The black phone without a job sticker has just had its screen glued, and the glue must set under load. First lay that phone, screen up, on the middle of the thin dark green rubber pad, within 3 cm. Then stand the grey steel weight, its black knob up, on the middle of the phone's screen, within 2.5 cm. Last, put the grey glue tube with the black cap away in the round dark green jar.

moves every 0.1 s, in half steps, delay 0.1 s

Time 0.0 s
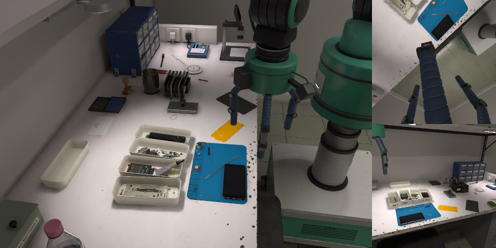C537 R541617390500600500518500598128e614481474

hold
R499508506
R498524514500496500500
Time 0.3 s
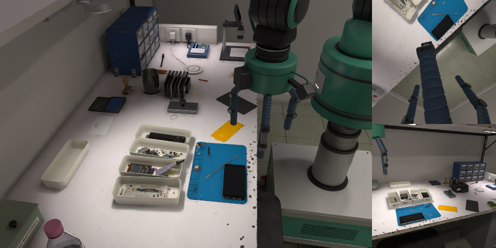C537 R541617391500600500518500598128e614481474

R495548529500484500500
R493570542500466500500
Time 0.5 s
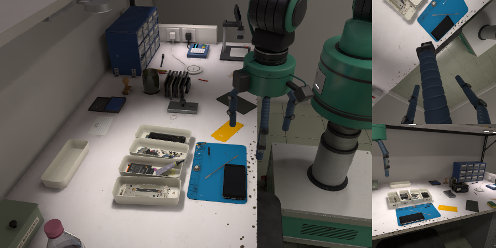C537 R540622393500600500513500599128e613482474

R490582550500450500500
R490582550500440500500
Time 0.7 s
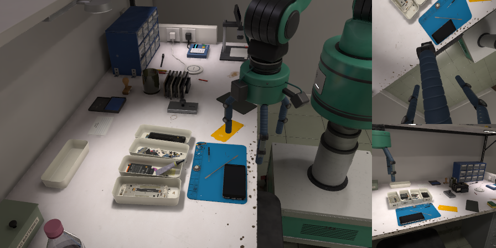C537 R539630399500600500496500600128e611483475

R491578546500436500500
R491578546500434500500
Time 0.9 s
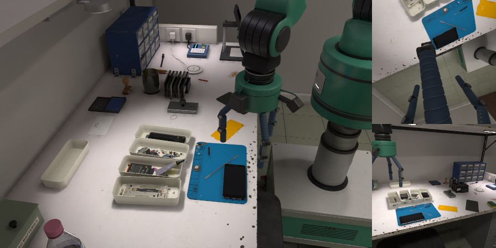C537 R538641404501600500467500595128e608486475

R491578546500432502500
R491576546498432502500
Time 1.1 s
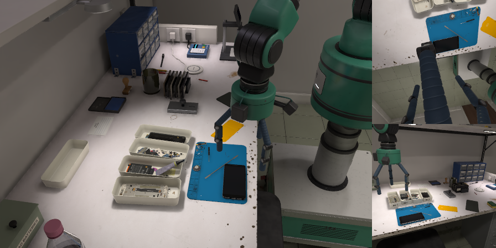C537 R537649409500600500445500584128e606488475

R492576548500434500500
R489578546500434500500
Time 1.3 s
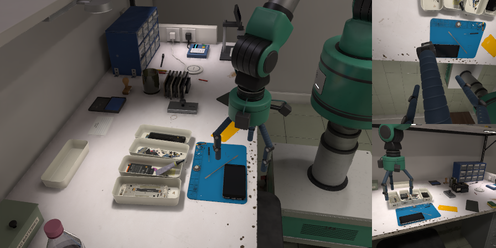C537 R537655413500600500431500572128e603491475

R491578544500434500500
R492576548500434502500
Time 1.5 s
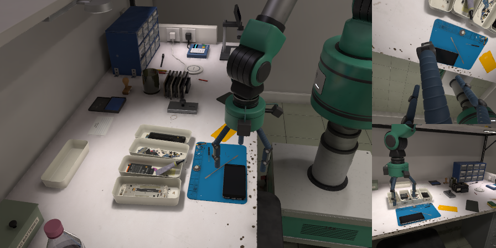C537 R536663418501600500416501554128e599494474

R490578548500438502500
R492586552500444500500
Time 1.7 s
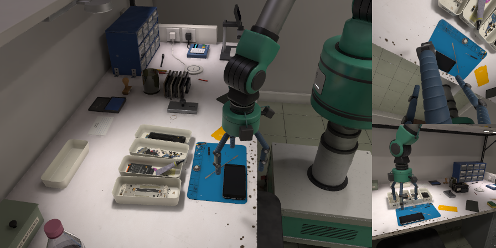C537 R534674424500600500404500528128e596498474

R491574544500460500500
R493556534500480502500
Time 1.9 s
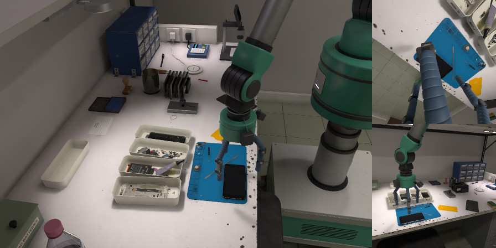C537 R534680428501600500401501517128e592503474

R497528517500494502500
R499510508
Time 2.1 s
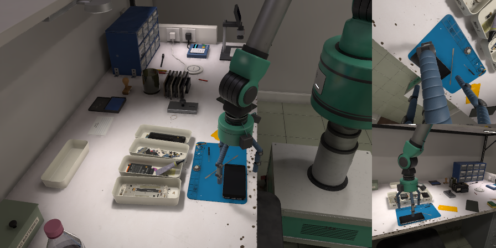C537 R533684430500600500401500514128e590504474

hold
R500500500
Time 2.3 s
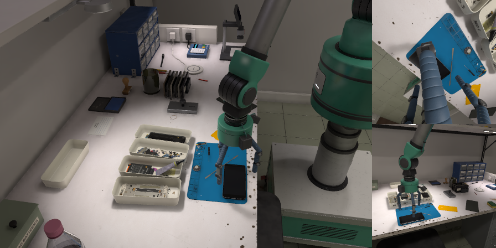C537 R533684430500600500401500514128e590504474

hold
R500508500
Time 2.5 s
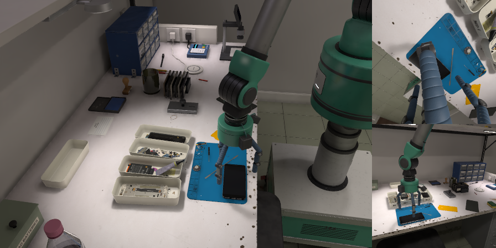C537 R533684430500600500401500514128e590505474

R500520500
R500538500
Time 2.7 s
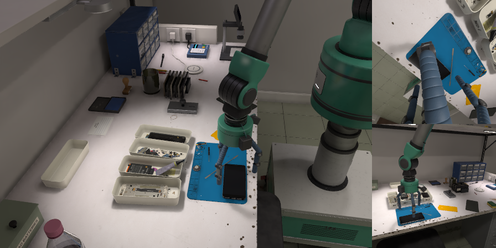C537 R533686430500600500401500515128e589506474

R498550498
R498548498
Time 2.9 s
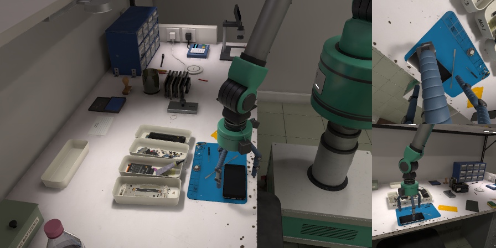C537 R533691430500600500401500515128e587510472

R498536498
R500520500
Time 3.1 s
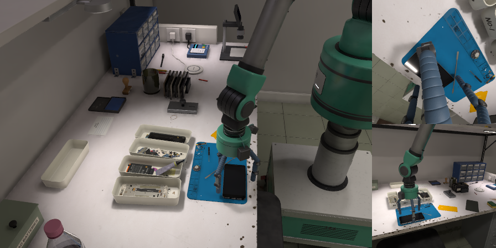C537 R533695430501600501401500515128e585513471

hold
R500500500
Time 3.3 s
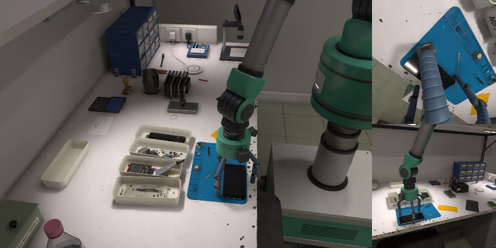C537 R533696430500600500401500515128e585513471

hold
hold
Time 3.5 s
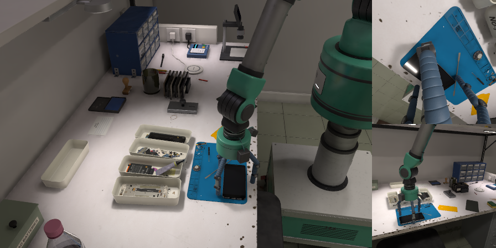C537 R533696430500600500401500515128e585513471

R500500500
R500500500500500500461
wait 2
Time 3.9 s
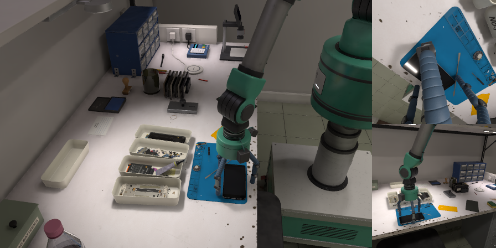C537 R533696430500600500401500515128e585513471

hold
hold
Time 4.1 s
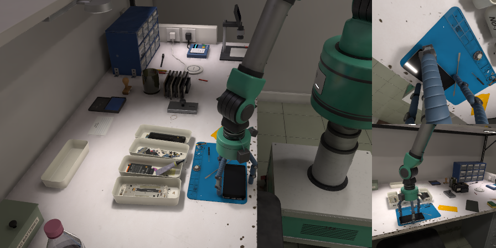C537 R533696430500600501401500515102e585513471

hold
hold
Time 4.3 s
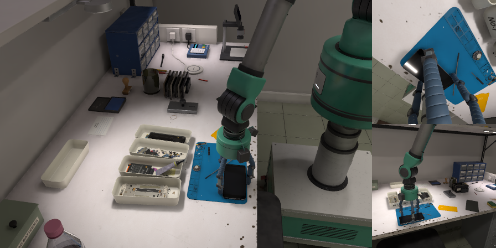C537 R533696430500600500401500515101e585513471

hold
R500500500
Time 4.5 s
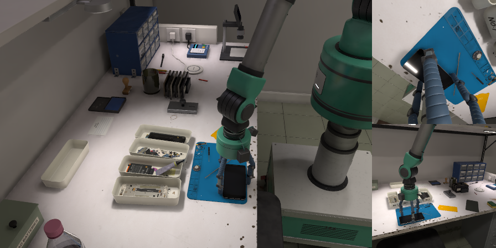C537 R533696430500600500401500515101e585513471

R500492500
R500478500
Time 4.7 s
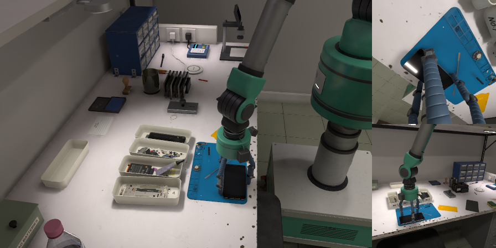C537 R533695430500600500401500515101e585513471

R500458500
R500448500
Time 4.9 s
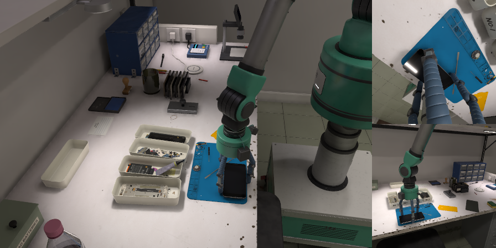C537 R533692430500600500401500515101e587510472

R500454500
R500468500
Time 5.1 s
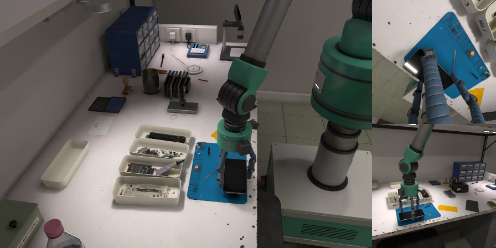C537 R533687430500600500401500515101e589507473

R500482500
hold
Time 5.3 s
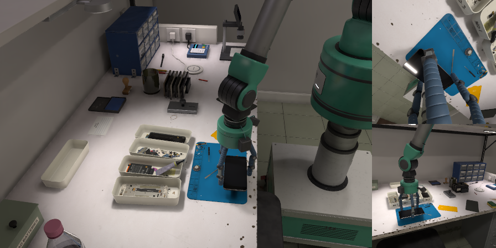C537 R533685430500600500401500515101e589505474

hold
R501500504
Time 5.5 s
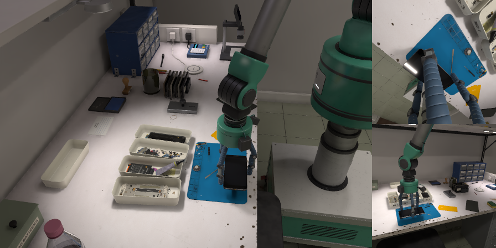C537 R533685430500600500401500515101e589505474

R503498520
R507498541500498500500
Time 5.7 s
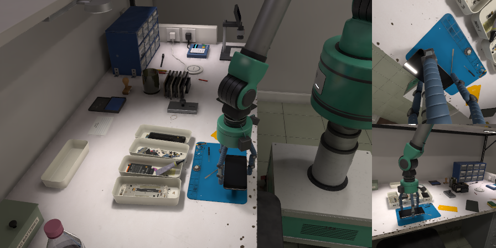C537 R533685432500600500401500514101e589505475

R513496577500494500500
R515496605500488500500
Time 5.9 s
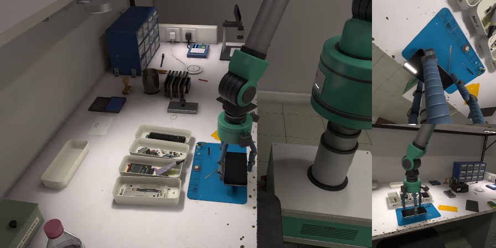C537 R534685441500600500401500511101e589503478

R518496623500478500500
R521496628502470500500
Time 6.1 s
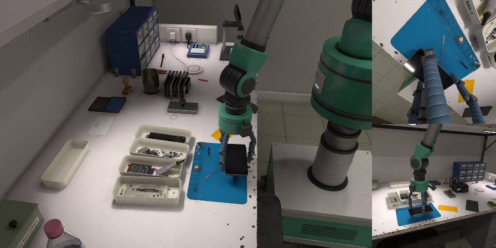C537 R536685454500600499400500503101e589500485

R521496630502464500500
R520496633502462500500
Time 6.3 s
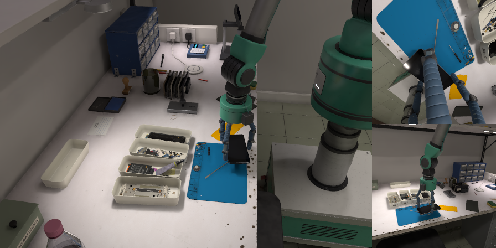C537 R538684464500600499400500493101e590497493

R520496633502462500500
R520496633504464499500
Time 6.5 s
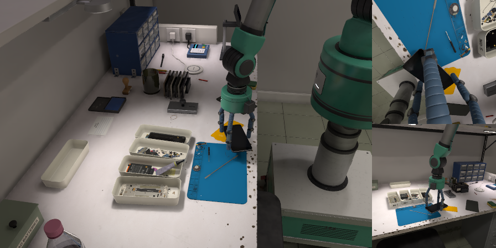C537 R541684481500600499403500476101e590494501

R522496632504462499500
R520496633504462499500
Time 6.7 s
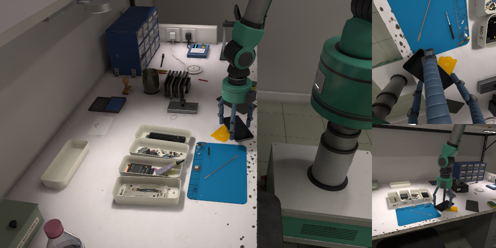C537 R543684495500600499407500463101e590492509

R522498632502462500500
R520498633502464500500
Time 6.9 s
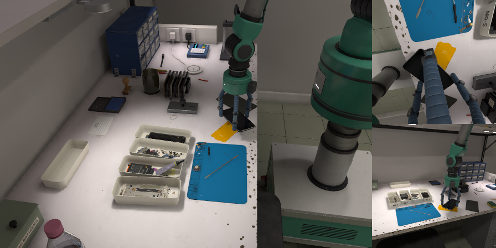C537 R545684505500600499411499454101e590491517

R519496631504466499500
R519496631504470499500
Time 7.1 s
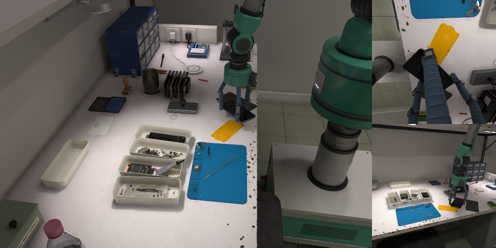C537 R547683522500600499420499441101e590490525

R520504633504480499500
R519516627504490499500
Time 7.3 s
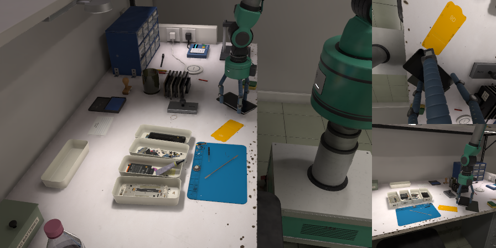C537 R549684532500600499423499436101e591489534

R516538597
R510556561
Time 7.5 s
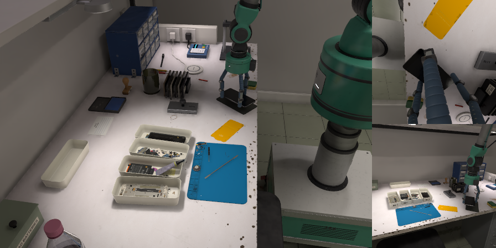C537 R551689544500600499424500435101e589491541

R503554530
R500536510
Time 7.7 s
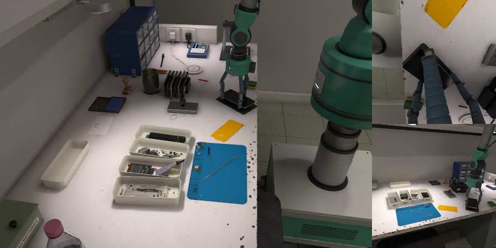C537 R551693546501600500424500435101e585496543

R500516500
hold
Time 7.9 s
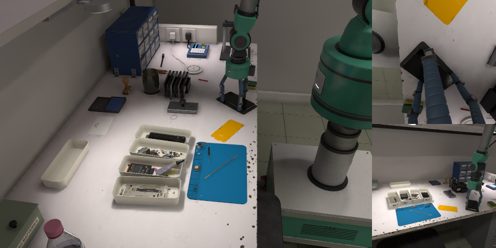C537 R551695547500600501424501435101e583498543

hold
hold
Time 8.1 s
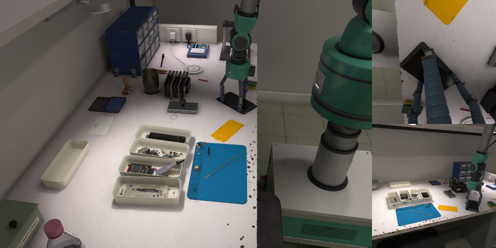C537 R551695547500600501424501435101e583498543

hold
R498502500498498500519
hold
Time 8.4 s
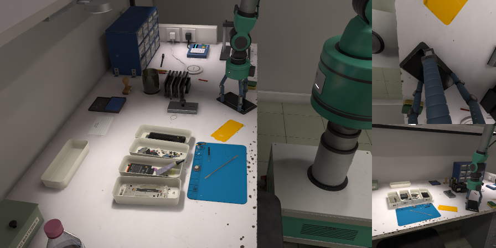C537 R551695547500600500424501435101e583498543

hold
hold
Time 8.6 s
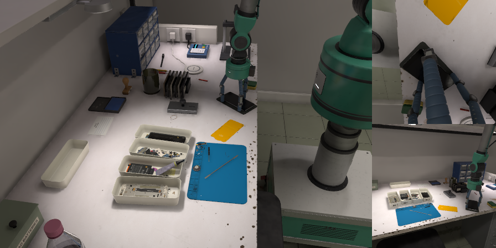C537 R551695547500600500424501435102e583498543

hold
hold
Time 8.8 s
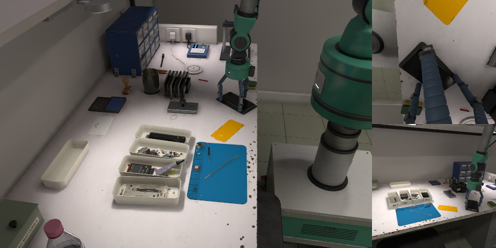C537 R551696547500600500424500435120e583498544

hold
hold
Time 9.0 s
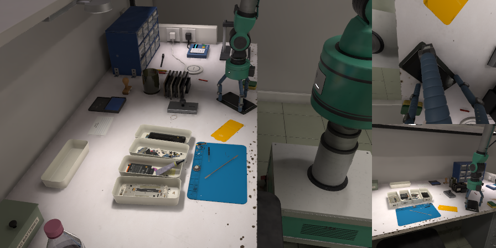C537 R551696547500600500424500435120e583498544

R500480500
R500456500
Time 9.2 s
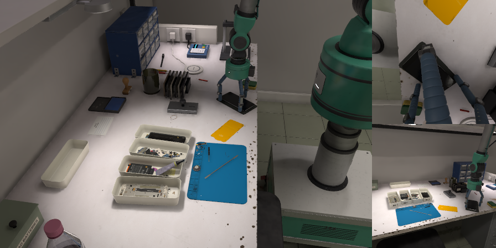C537 R551695547500600500424500435120e584497544

R494420499500504500500
R483404497500508500500
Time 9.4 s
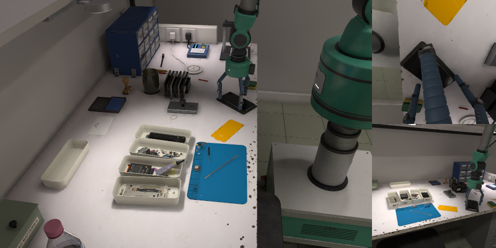C537 R551690547500600500424500435120e589491543

R444416493500520500500
R407448489500532498500
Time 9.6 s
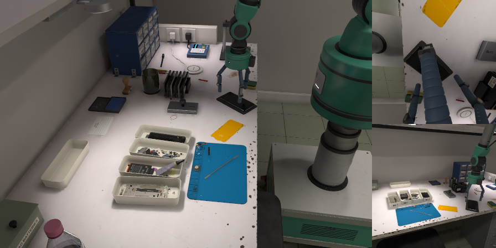C537 R548679546499600500422499438120e595485542

R376482486500538498500
R372500484500540498500
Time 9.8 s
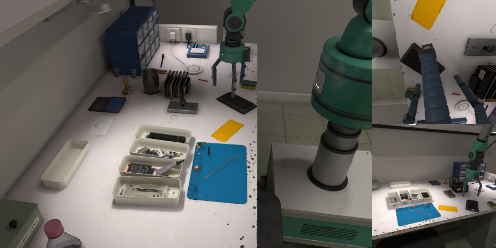C537 R537675545500600500414500449120e591487541

R371508482500540500500
R370510483500540502500
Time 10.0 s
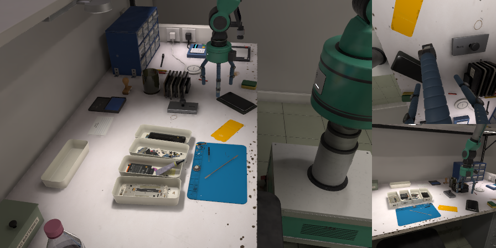C537 R524676543501600500408501462120e584491540

R376508484500536502500
R382506487500530502500
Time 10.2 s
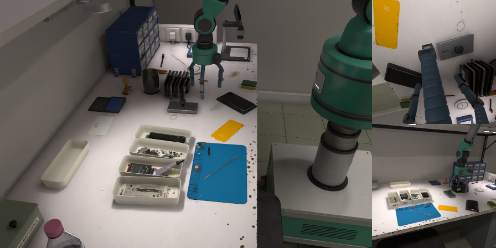C537 R511677542501600500403501475120e577496539

R411506488498518502500
R440504492498508502500
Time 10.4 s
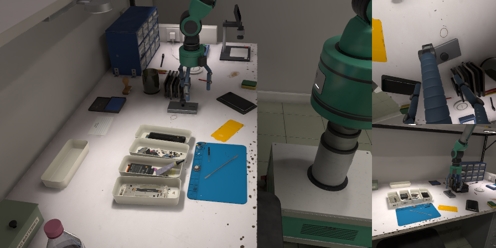C537 R497677540501600500401501486120e572501538

R471502497
hold
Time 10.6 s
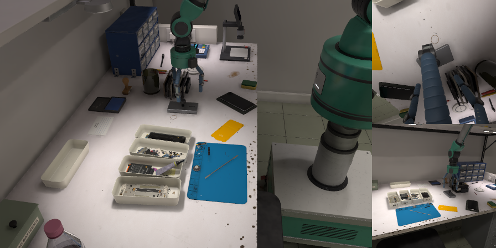C537 R494678540501600500401501487120e570502538

hold
hold
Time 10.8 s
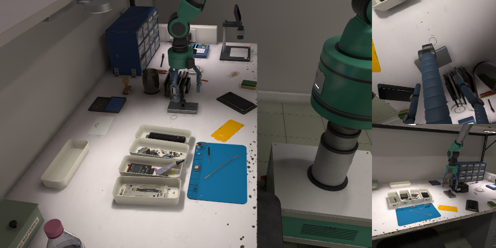C537 R493678540501600500401500487120e570502538

R500510500500500502460
R500522500500500500460
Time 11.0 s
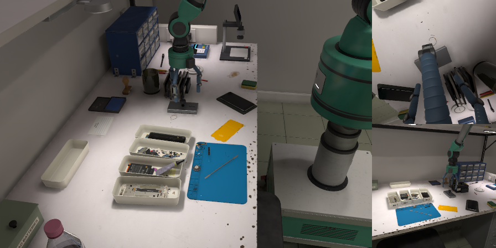C537 R493678540500600500401500487120e570502538

R500540500500500500460
R500548500
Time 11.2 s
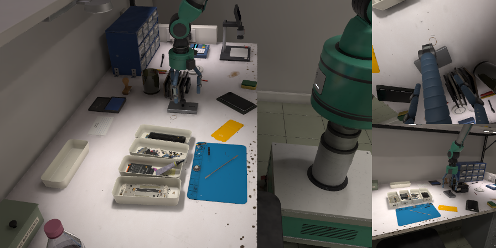C537 R493682540500600500401500487118e568505538

R502542500500500500460
R500530500500500500460
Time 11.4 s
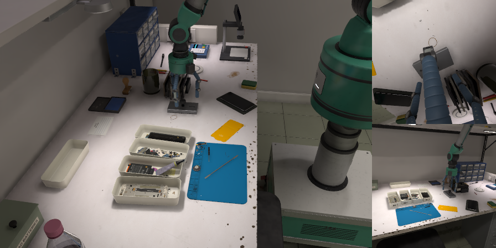C537 R493686540501600500401500487088e566508538

R500514500500500502475
hold
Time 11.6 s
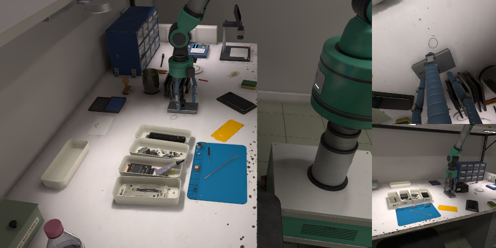C537 R493689540500600500401500487077e565510538

hold
hold
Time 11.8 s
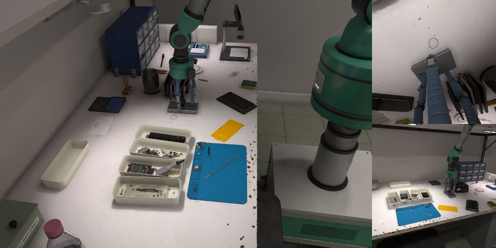C537 R493689540500600500401500487055e565509538

hold
hold
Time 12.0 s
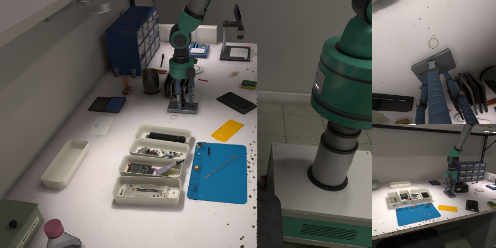C537 R493689540500600500401500487055e565509538

R500500500500500500460
R500500500500500500460
R500500500500500500460
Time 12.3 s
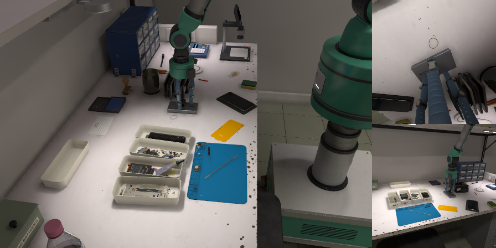C537 R493689540500600500401500487051e565509538

hold
R500498500500500500470
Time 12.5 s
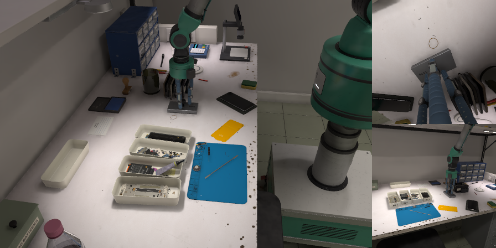C537 R493689540500600500401500487027e565509538

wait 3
R502494500
R502484500
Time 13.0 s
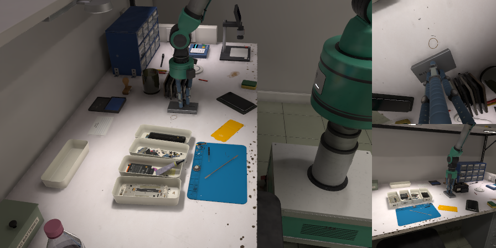C537 R493689540500600500401500487026e565509538

R500466500
R496446501
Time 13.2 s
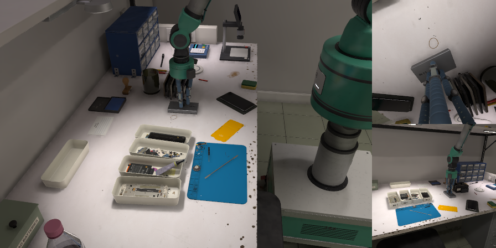C537 R494688539500600500401500487026e566508538

R496442501
R500446500
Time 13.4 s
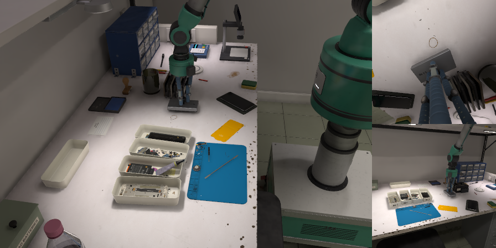C537 R493682540500600500401500487026e569505538

R500462500
hold
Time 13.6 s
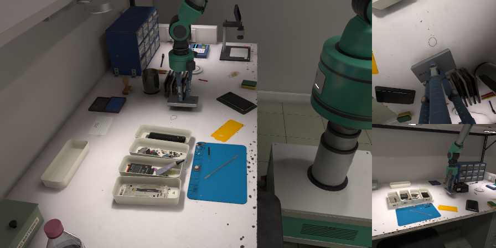C537 R493679540500600500401500487026e570502538

R500490500
hold
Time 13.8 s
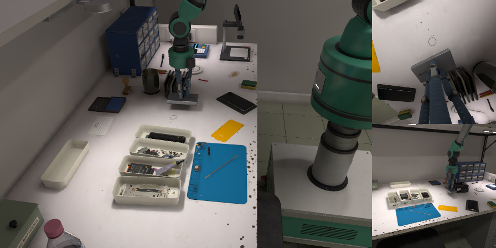C537 R493678540500600500401500487026e570502538

hold
hold
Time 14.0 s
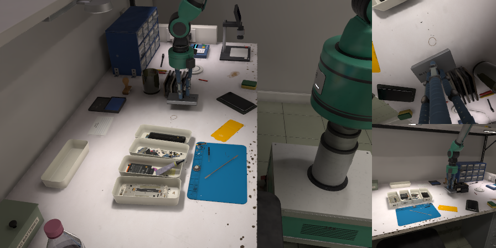C537 R493678540500600500401500487026e571502538

R516492501
R537490502500502500500
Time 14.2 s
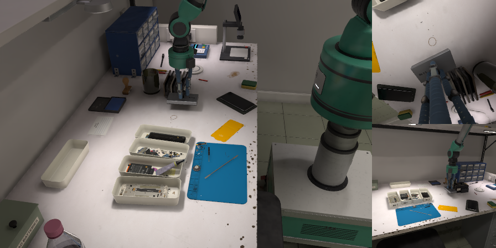C537 R493678540500600500401500487026e571502538

R565488502500512500500
R585486502500524500500
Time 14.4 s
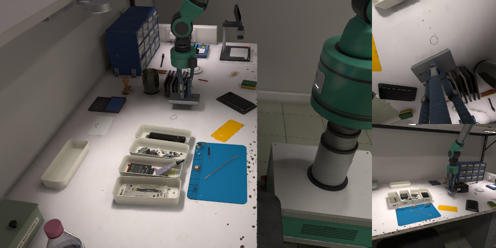C537 R500677540499600500401499490026e574499538

R602488506500536498500
R605486511500542498500
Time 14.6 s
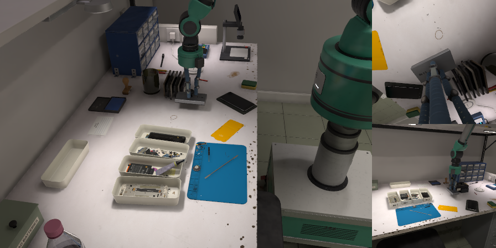C537 R507677540499600500400499498026e579495538

R606490515499546496500
R604488517500548498500
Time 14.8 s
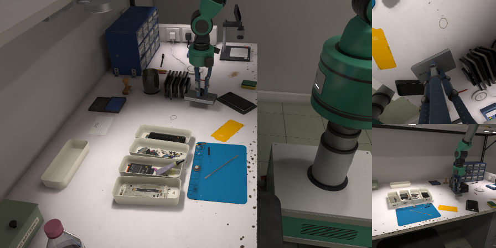C537 R521676542499600500402499519026e585491539

R603492522500546498500
R602492526500544498500e545468515
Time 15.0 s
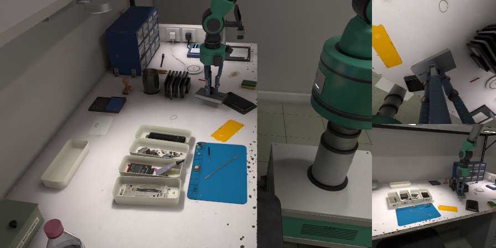C537 R529676543499600500405499532026e590488541

R603500526500538498500
R595508525502528498500
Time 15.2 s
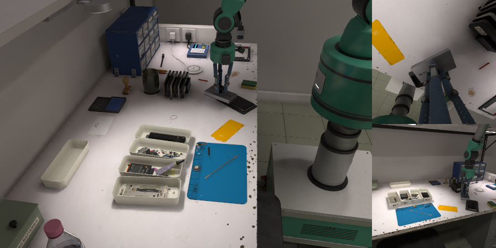C537 R542676546499600500413499549026e594485542

R578528520502516498500
R549536512
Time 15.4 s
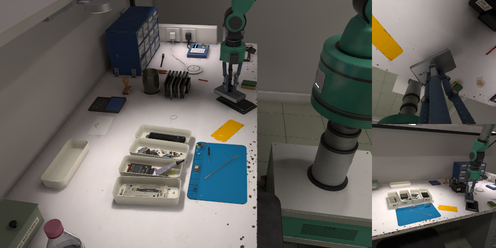C537 R550678548500600500416500554026e595486544

R525534506500500498500
R508520501
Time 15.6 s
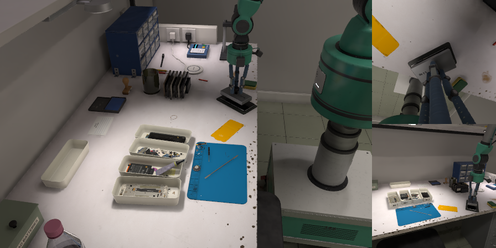C537 R554684549500600500416500555026e593488545

R500506500
hold
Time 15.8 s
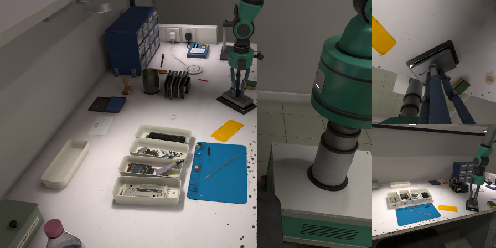C537 R554686549500600500416500555026e591490545

hold
hold
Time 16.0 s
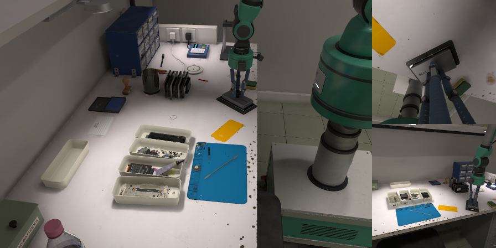C537 R554686549500600500416500555026e591490545

R500500500500500500533
hold
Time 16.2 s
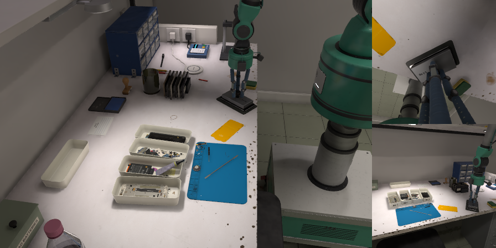C537 R554686549500600500416500555026e591490545

hold
hold
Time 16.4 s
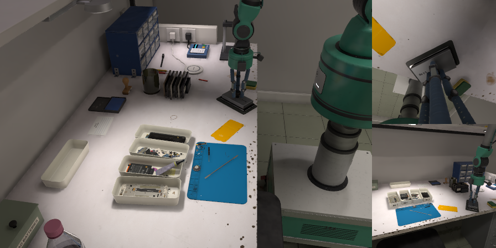C537 R554686549500600500416500555026e591490545

hold
hold
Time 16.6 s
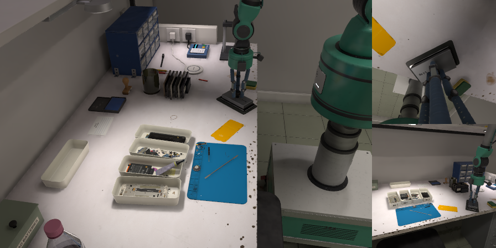C537 R554686549500600500416500555027e591490545

hold
hold
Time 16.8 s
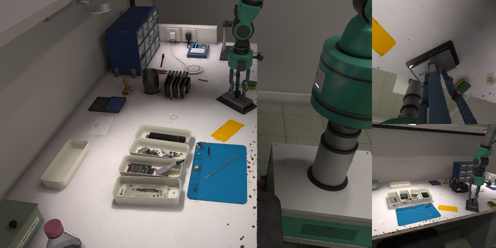C537 R554686549500600500416500555060e591490545

hold
hold
R500480498
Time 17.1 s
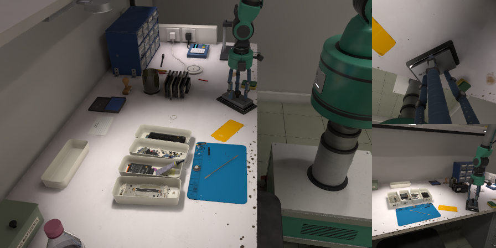C537 R554686549500600500416500555060e591490545

R497458494
R486434476
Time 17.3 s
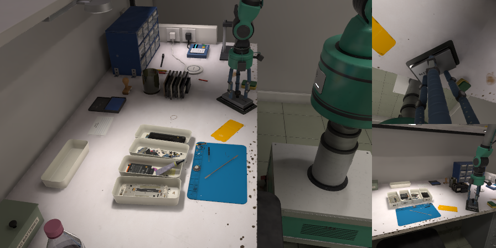C537 R554682549500600500416500555060e594487544

R472428452500502500500
R455448420500508500500
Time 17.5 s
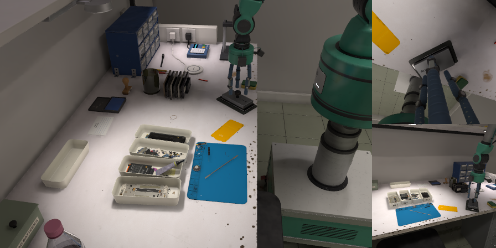C537 R552676546500600500416500555060e599482541

R445480398500518500500
R435502385498532498500
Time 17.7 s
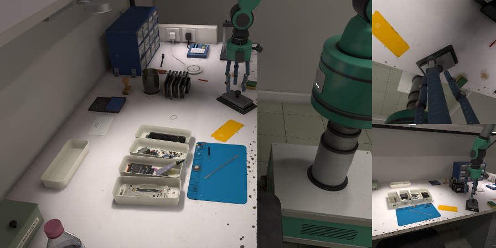C537 R547672537500600501419499558060e599481535

R436504383498544500500
R435504385498552500500
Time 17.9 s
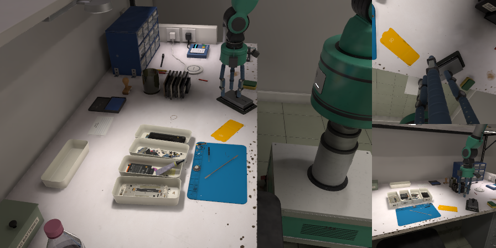C537 R539672523500600501430499571060e595484528

R434504383498556500500
R434504383496558501500
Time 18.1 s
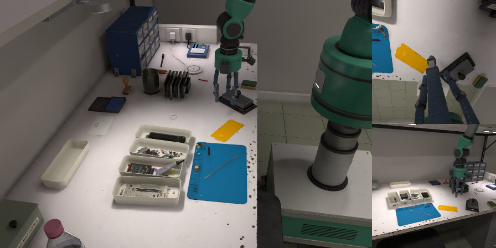C537 R532672511501600502445499584060e592486521

R436504383496558503500
R436504383496556503500
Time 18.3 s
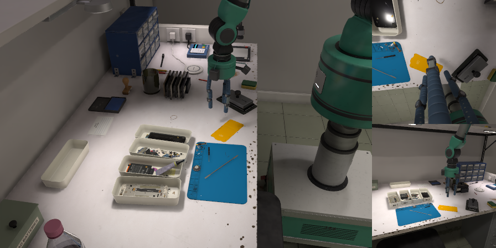C537 R527673502501600501459499591060e589489515

R434506383498556500500
R435506385498556500500
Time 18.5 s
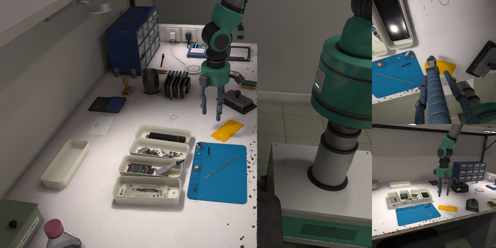C537 R519673487501600501483499599060e585493508

R434504383498558502500
R437504385496556503500
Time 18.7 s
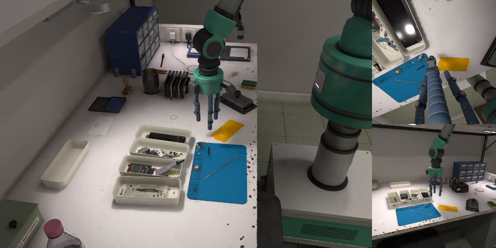C537 R512674475501600502503498600060e582497502

R435504385496552503500
R437506389498542500500
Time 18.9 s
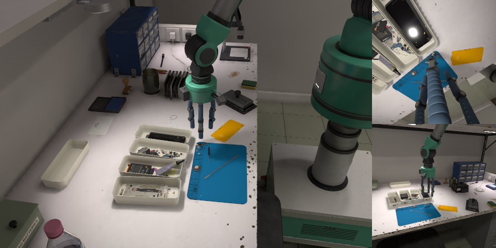C537 R505674463500600501522499598060e579501496

R442504396498530500500
R455504420498518500500
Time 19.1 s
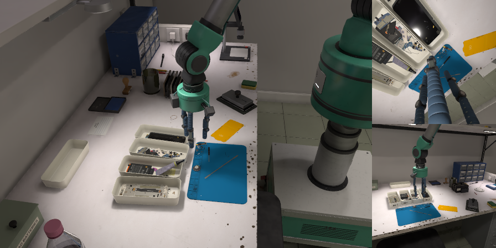C537 R499674452501600501533499594060e576506490

R469502448
R486500474
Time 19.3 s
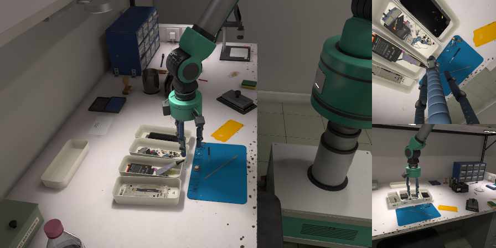C537 R496675446501600501537499593060e574509487

R494500491
R498498498498500502500
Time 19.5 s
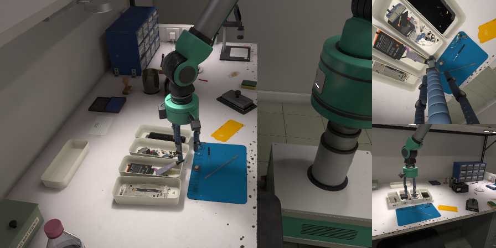C537 R495675445501600501537499593060e574510486

R500500500
hold
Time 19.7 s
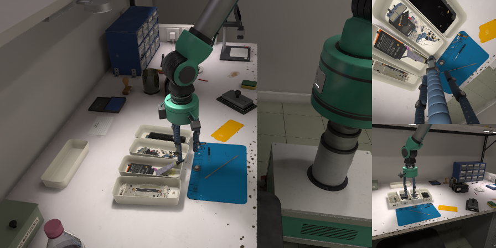C537 R495675445500600500537500593060e574510486

hold
hold
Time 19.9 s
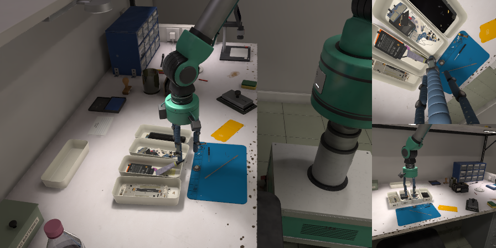C537 R495675445500600500537500593060e574509486

R500510500500500500468
R500524500
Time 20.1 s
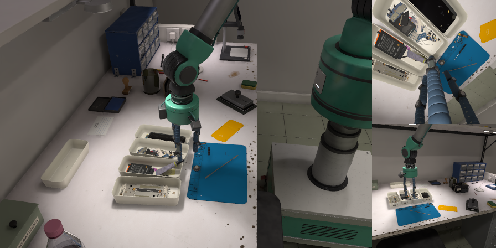C537 R495675445500600500537500593060e574510486

R500538500
R500540500
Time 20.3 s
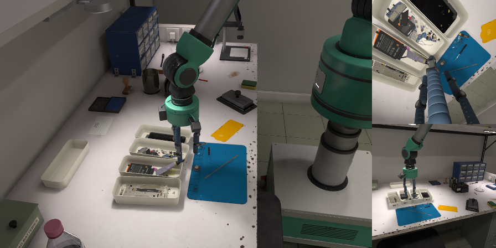C537 R495679445500600500537499593060e573512485

R500534500
R500526500
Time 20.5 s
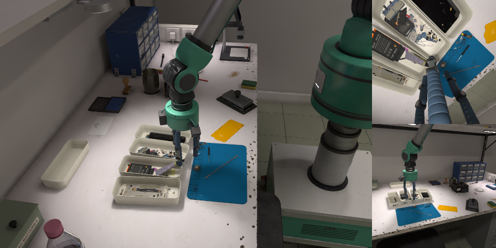C537 R495682445500600500537499593060e571515485

R500512500
hold
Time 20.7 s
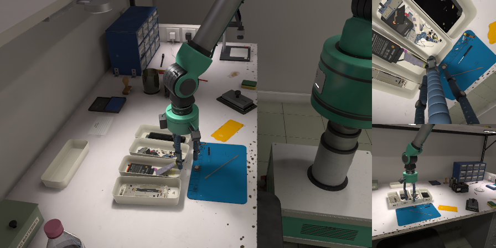C537 R495684445500600500537500593050e571516484

hold
hold
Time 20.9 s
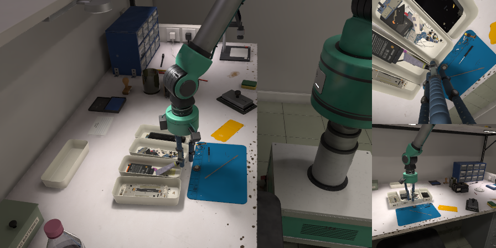C537 R495685445500600500537500593028e571516484

R500500500500502500500
hold
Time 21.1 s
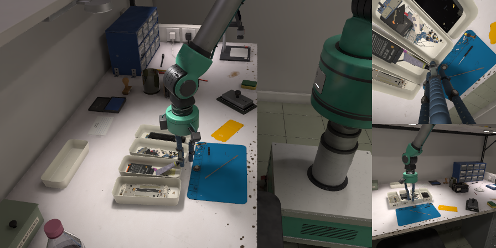C537 R495685445500600500537500593028e571516484

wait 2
R500498502500500500479
hold
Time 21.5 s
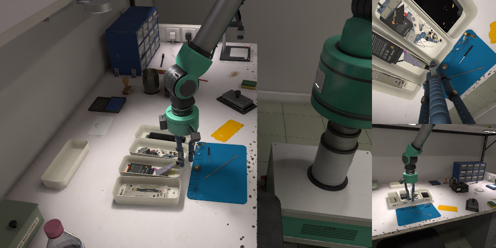C537 R495685445500600500537500593028e571516485

hold
hold
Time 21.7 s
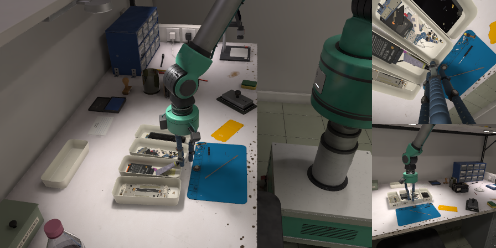C537 R495685445500600500537500593020e571516485

hold
hold
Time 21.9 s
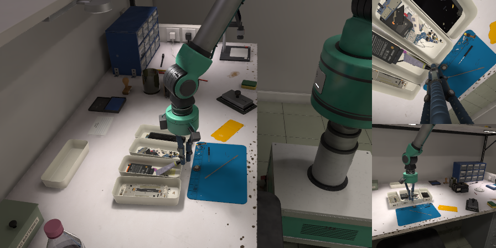C537 R495685445500600500537500593011e571516485

R500494500
R500484500
R500468500
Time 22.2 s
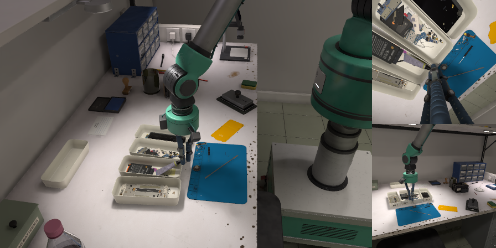C537 R495683445500600500537500593011e571515485

R502454500
R502452500
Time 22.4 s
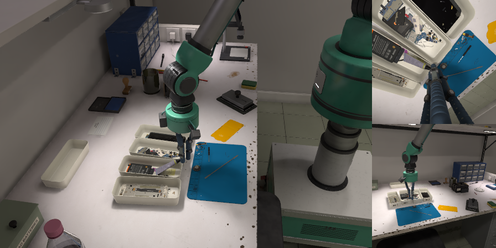C537 R495679445500600500537500593011e573512486

R500462500
R498476498
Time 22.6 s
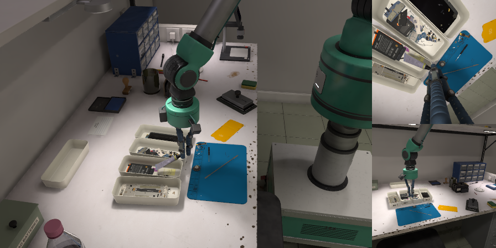C537 R495675445500600500537500593011e574509486

R500490500
R500496500
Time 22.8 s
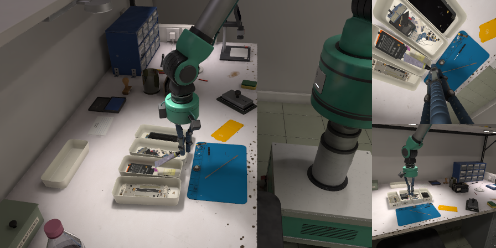C537 R495673445500600500537500593011e575509487

hold
hold
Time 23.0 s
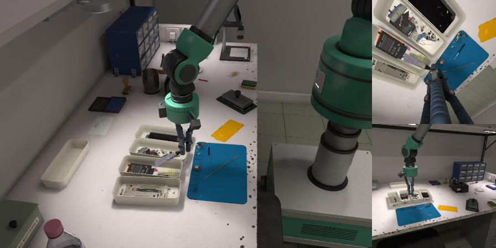C537 R495673445500600500537500593011e575509487

hold
R500482500
R498460502500498500500
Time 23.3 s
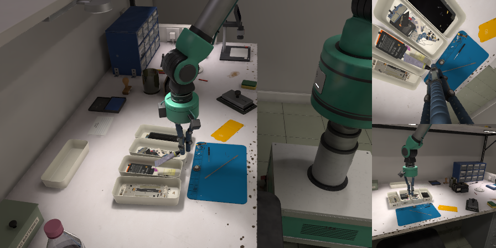C537 R495673445500600500537500593011e575508487

R495428517502492502500
R488414538509484505500
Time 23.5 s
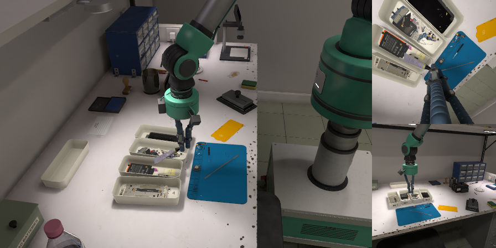C537 R494663447499600501534499594011e577504489

R481424572517470507500
R471444596526458508500
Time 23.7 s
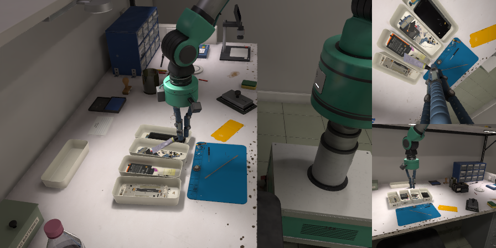C537 R493657453496600505526496596011e581499492

R467468611532448507500
R467478611535444506500
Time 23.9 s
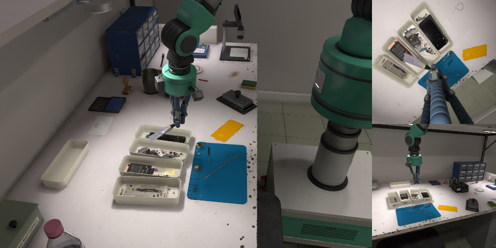C537 R489653464492599514509487599011e582496495

R469484608539442506500
R469486608543442503500
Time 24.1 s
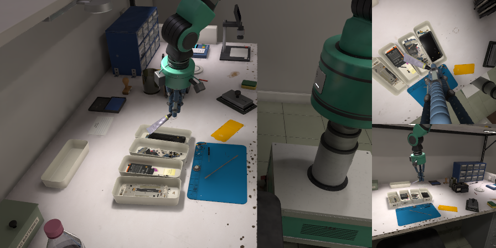C537 R486651475486596524489474596011e583495497

R467484609542444499500
R467482609544446497500
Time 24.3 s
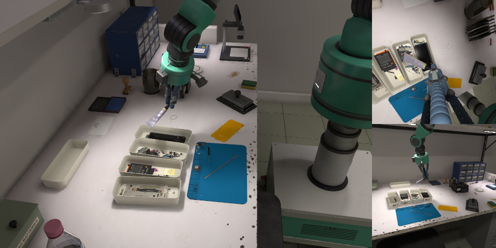C537 R483650486481592534470461587011e583494498

R467484609546448495500
R469484608549450492500
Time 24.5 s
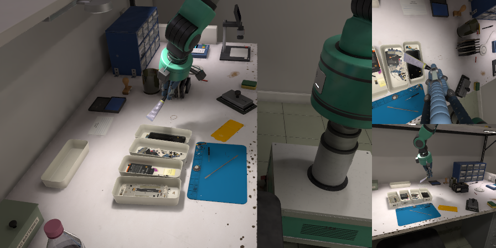C537 R479647500474585546451447569011e582495500

R467484609551452488500
R469484608550452486500
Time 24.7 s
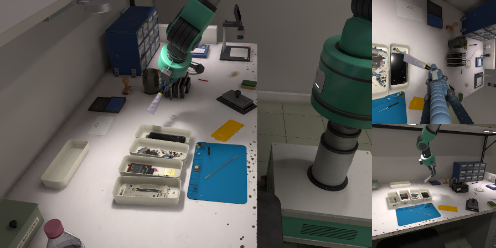C537 R476646509471579553441441555011e581496502

R469484606552456483500
R469482608554458481500
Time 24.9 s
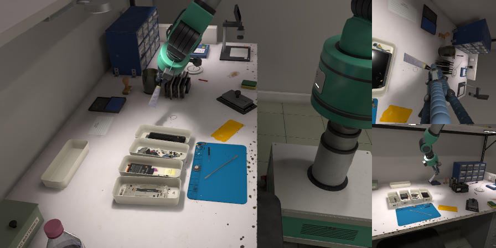C537 R473644522465569563427437529011e579497504

R469482606555460479500
R469482608555464479500
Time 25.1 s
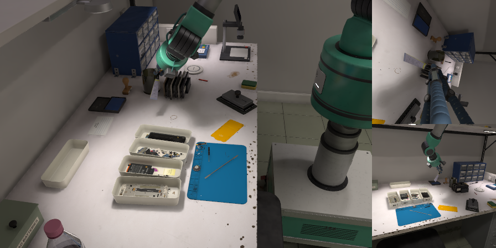C537 R469642533461560570420440506011e577499506

R468482613551468479500
R465482619545474480500
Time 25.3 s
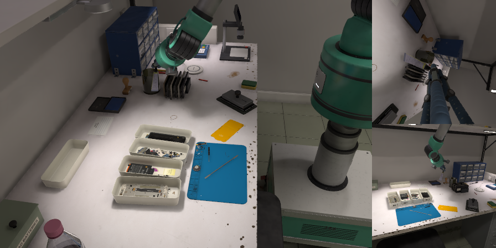C537 R466640545457551575416447488011e574501509

R465482623534482484500
R465486621521490491500
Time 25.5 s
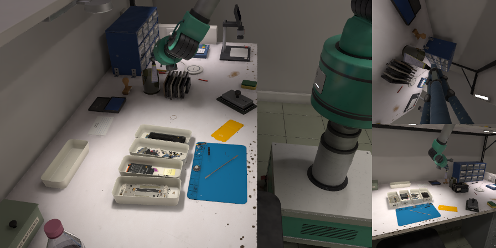C537 R462638558456545578414454478011e571503514

R468498615510496496500
R471508606
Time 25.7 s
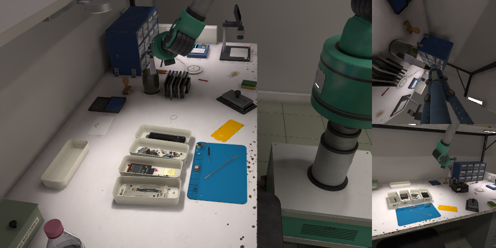C537 R460638567456544578414455476011e569504521

R477518581
R486520551
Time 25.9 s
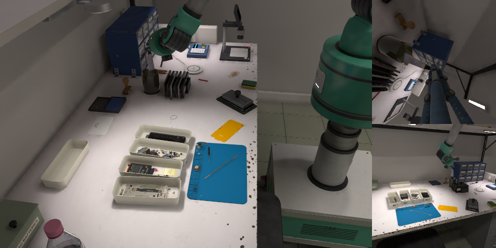C537 R457640577456544578414455476011e567506526

R494514523
hold
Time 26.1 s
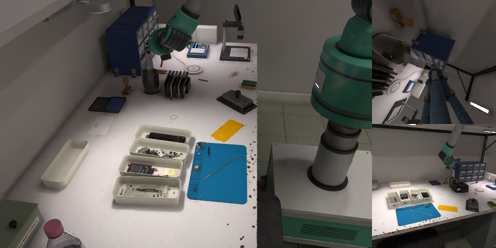C537 R456641579455543578414455476011e566507527

R500500502
Re491498497
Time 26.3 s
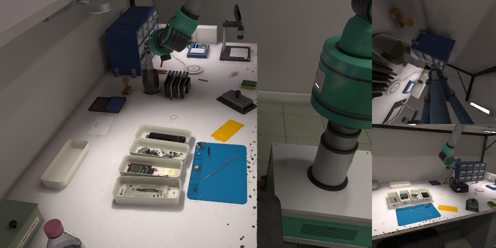C537 R456641579455543578414455476011e566507527

hold
hold
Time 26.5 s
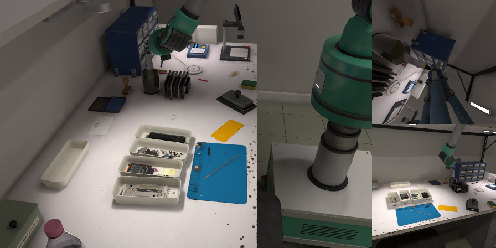C537 R456641579455543578414455476011e566507527

hold
R500514502
R499532504498500498500
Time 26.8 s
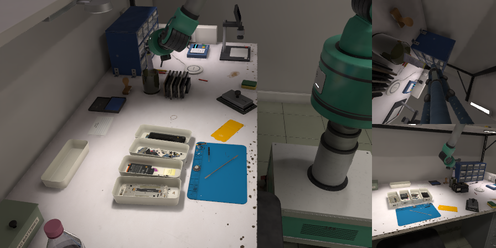C537 R456641579455543578414455476011e565508527

R495554509489500494500
R493568509480500489500
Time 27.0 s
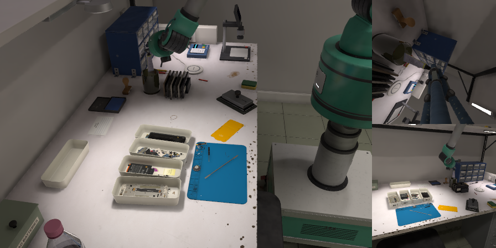C537 R456646580456545578414455477011e563510528

R493576509475498486500
R495580509475498486500
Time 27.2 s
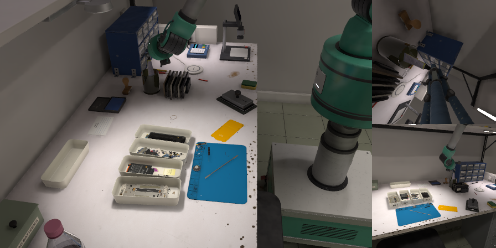C537 R455655581459555573411458481011e561512531

R496572511478500487500
R495560509482500491500
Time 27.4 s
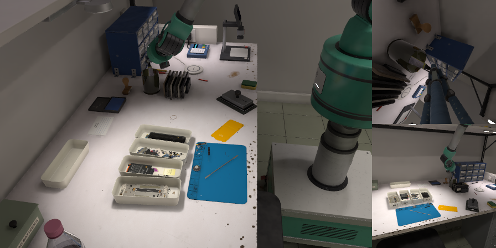C537 R455662582461560569410461484011e559515533

R497542505
R499526504496500499500
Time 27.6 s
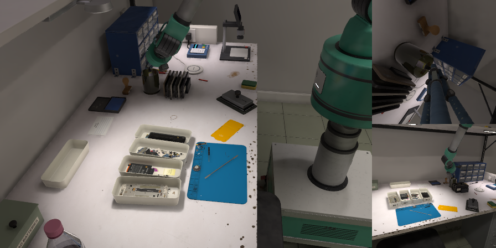C537 R454668583463565566408462486011e557517535

R500512502
R500504500
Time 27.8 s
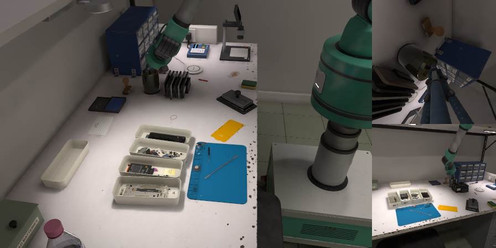C537 R454670583463566565408462486011e557518535

hold
hold
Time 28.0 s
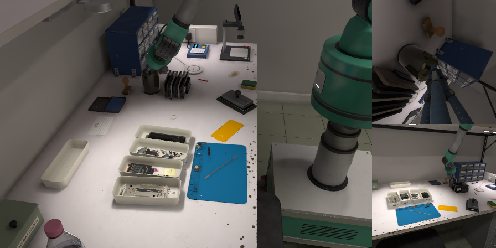C537 R454670583463566565408462486011e557518535

R500500500500500500529
hold
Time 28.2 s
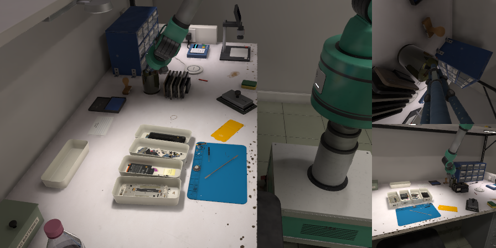C537 R454670583463566565408462486011e557518535

hold
hold
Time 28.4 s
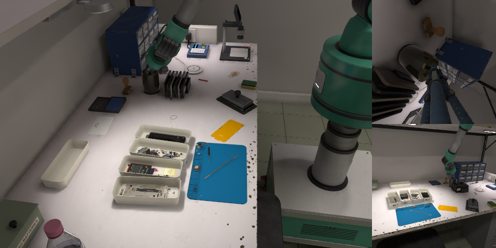C537 R454670583463566565408462486015e557518535

R500498500
hold
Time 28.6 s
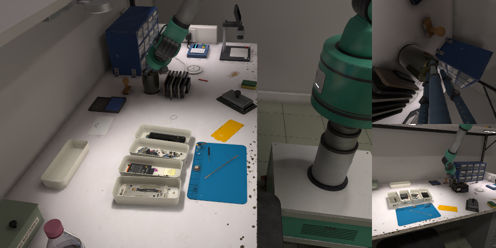C537 R454670583463566565408462486040e557518535

R502496498
R505486491
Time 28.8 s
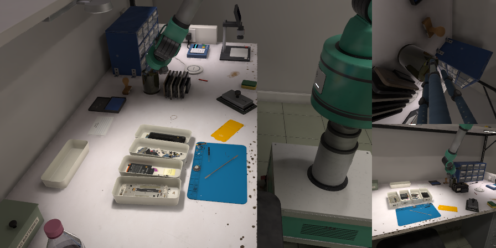C537 R454670583463566565408462486040e557518535

R511472482
R519450468
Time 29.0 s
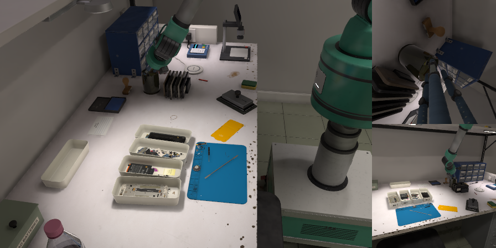C537 R455667581463566565408462486040e558516534

R525434457
R526422451
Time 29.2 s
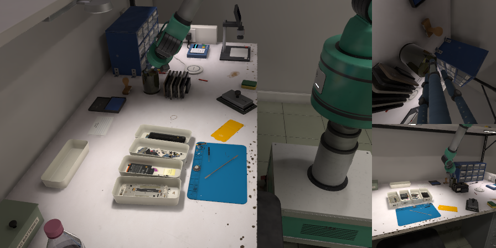C537 R457663578463566565409462486040e562510532

R526426451
R522442464
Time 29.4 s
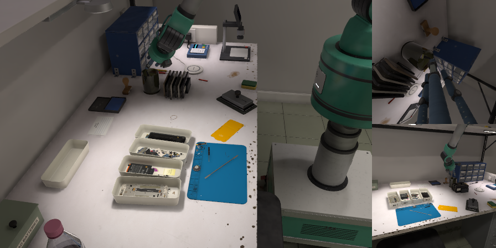C537 R460653572463566565409462486040e567504529

R516458475
R508480489500500498500
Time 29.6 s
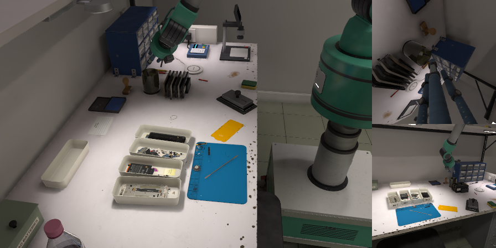C537 R462649569463566565409462486040e570500527

hold
hold
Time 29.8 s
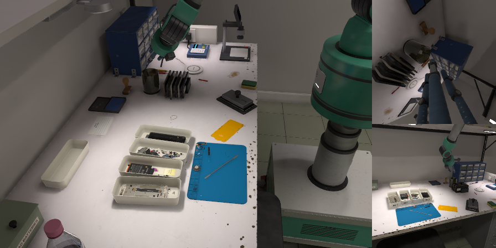C537 R463647568463566565408462486040e570499527

hold
hold
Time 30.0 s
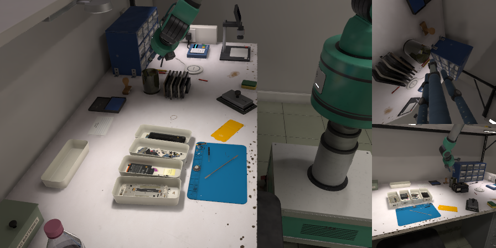C537 R462648568463566565408463486040e570500527

hold
hold
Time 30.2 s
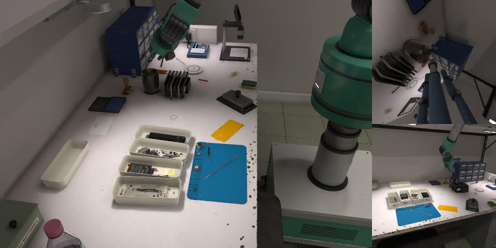C537 R462648568463566565408463486040e570500527

hold
hold
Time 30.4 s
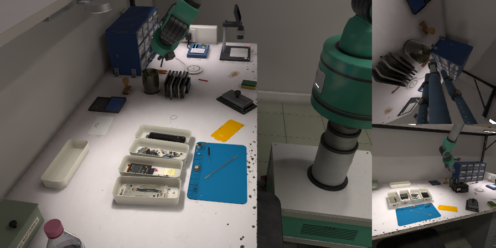C537 R462648568463566565408463486040e570500527

hold
hold
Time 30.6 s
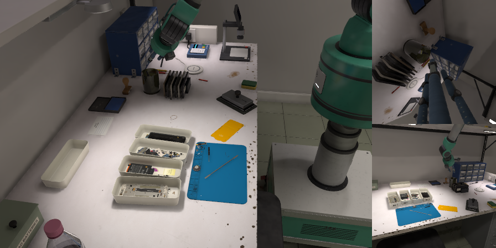C537 R462648568463566565408463486040e570500527

hold
hold
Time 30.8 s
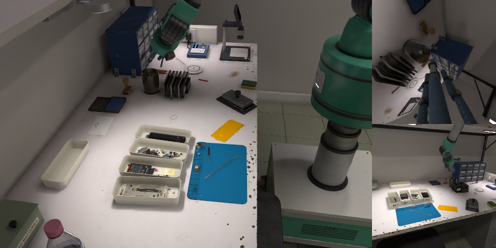C537 R462648568463566565408463486040e570500527

done
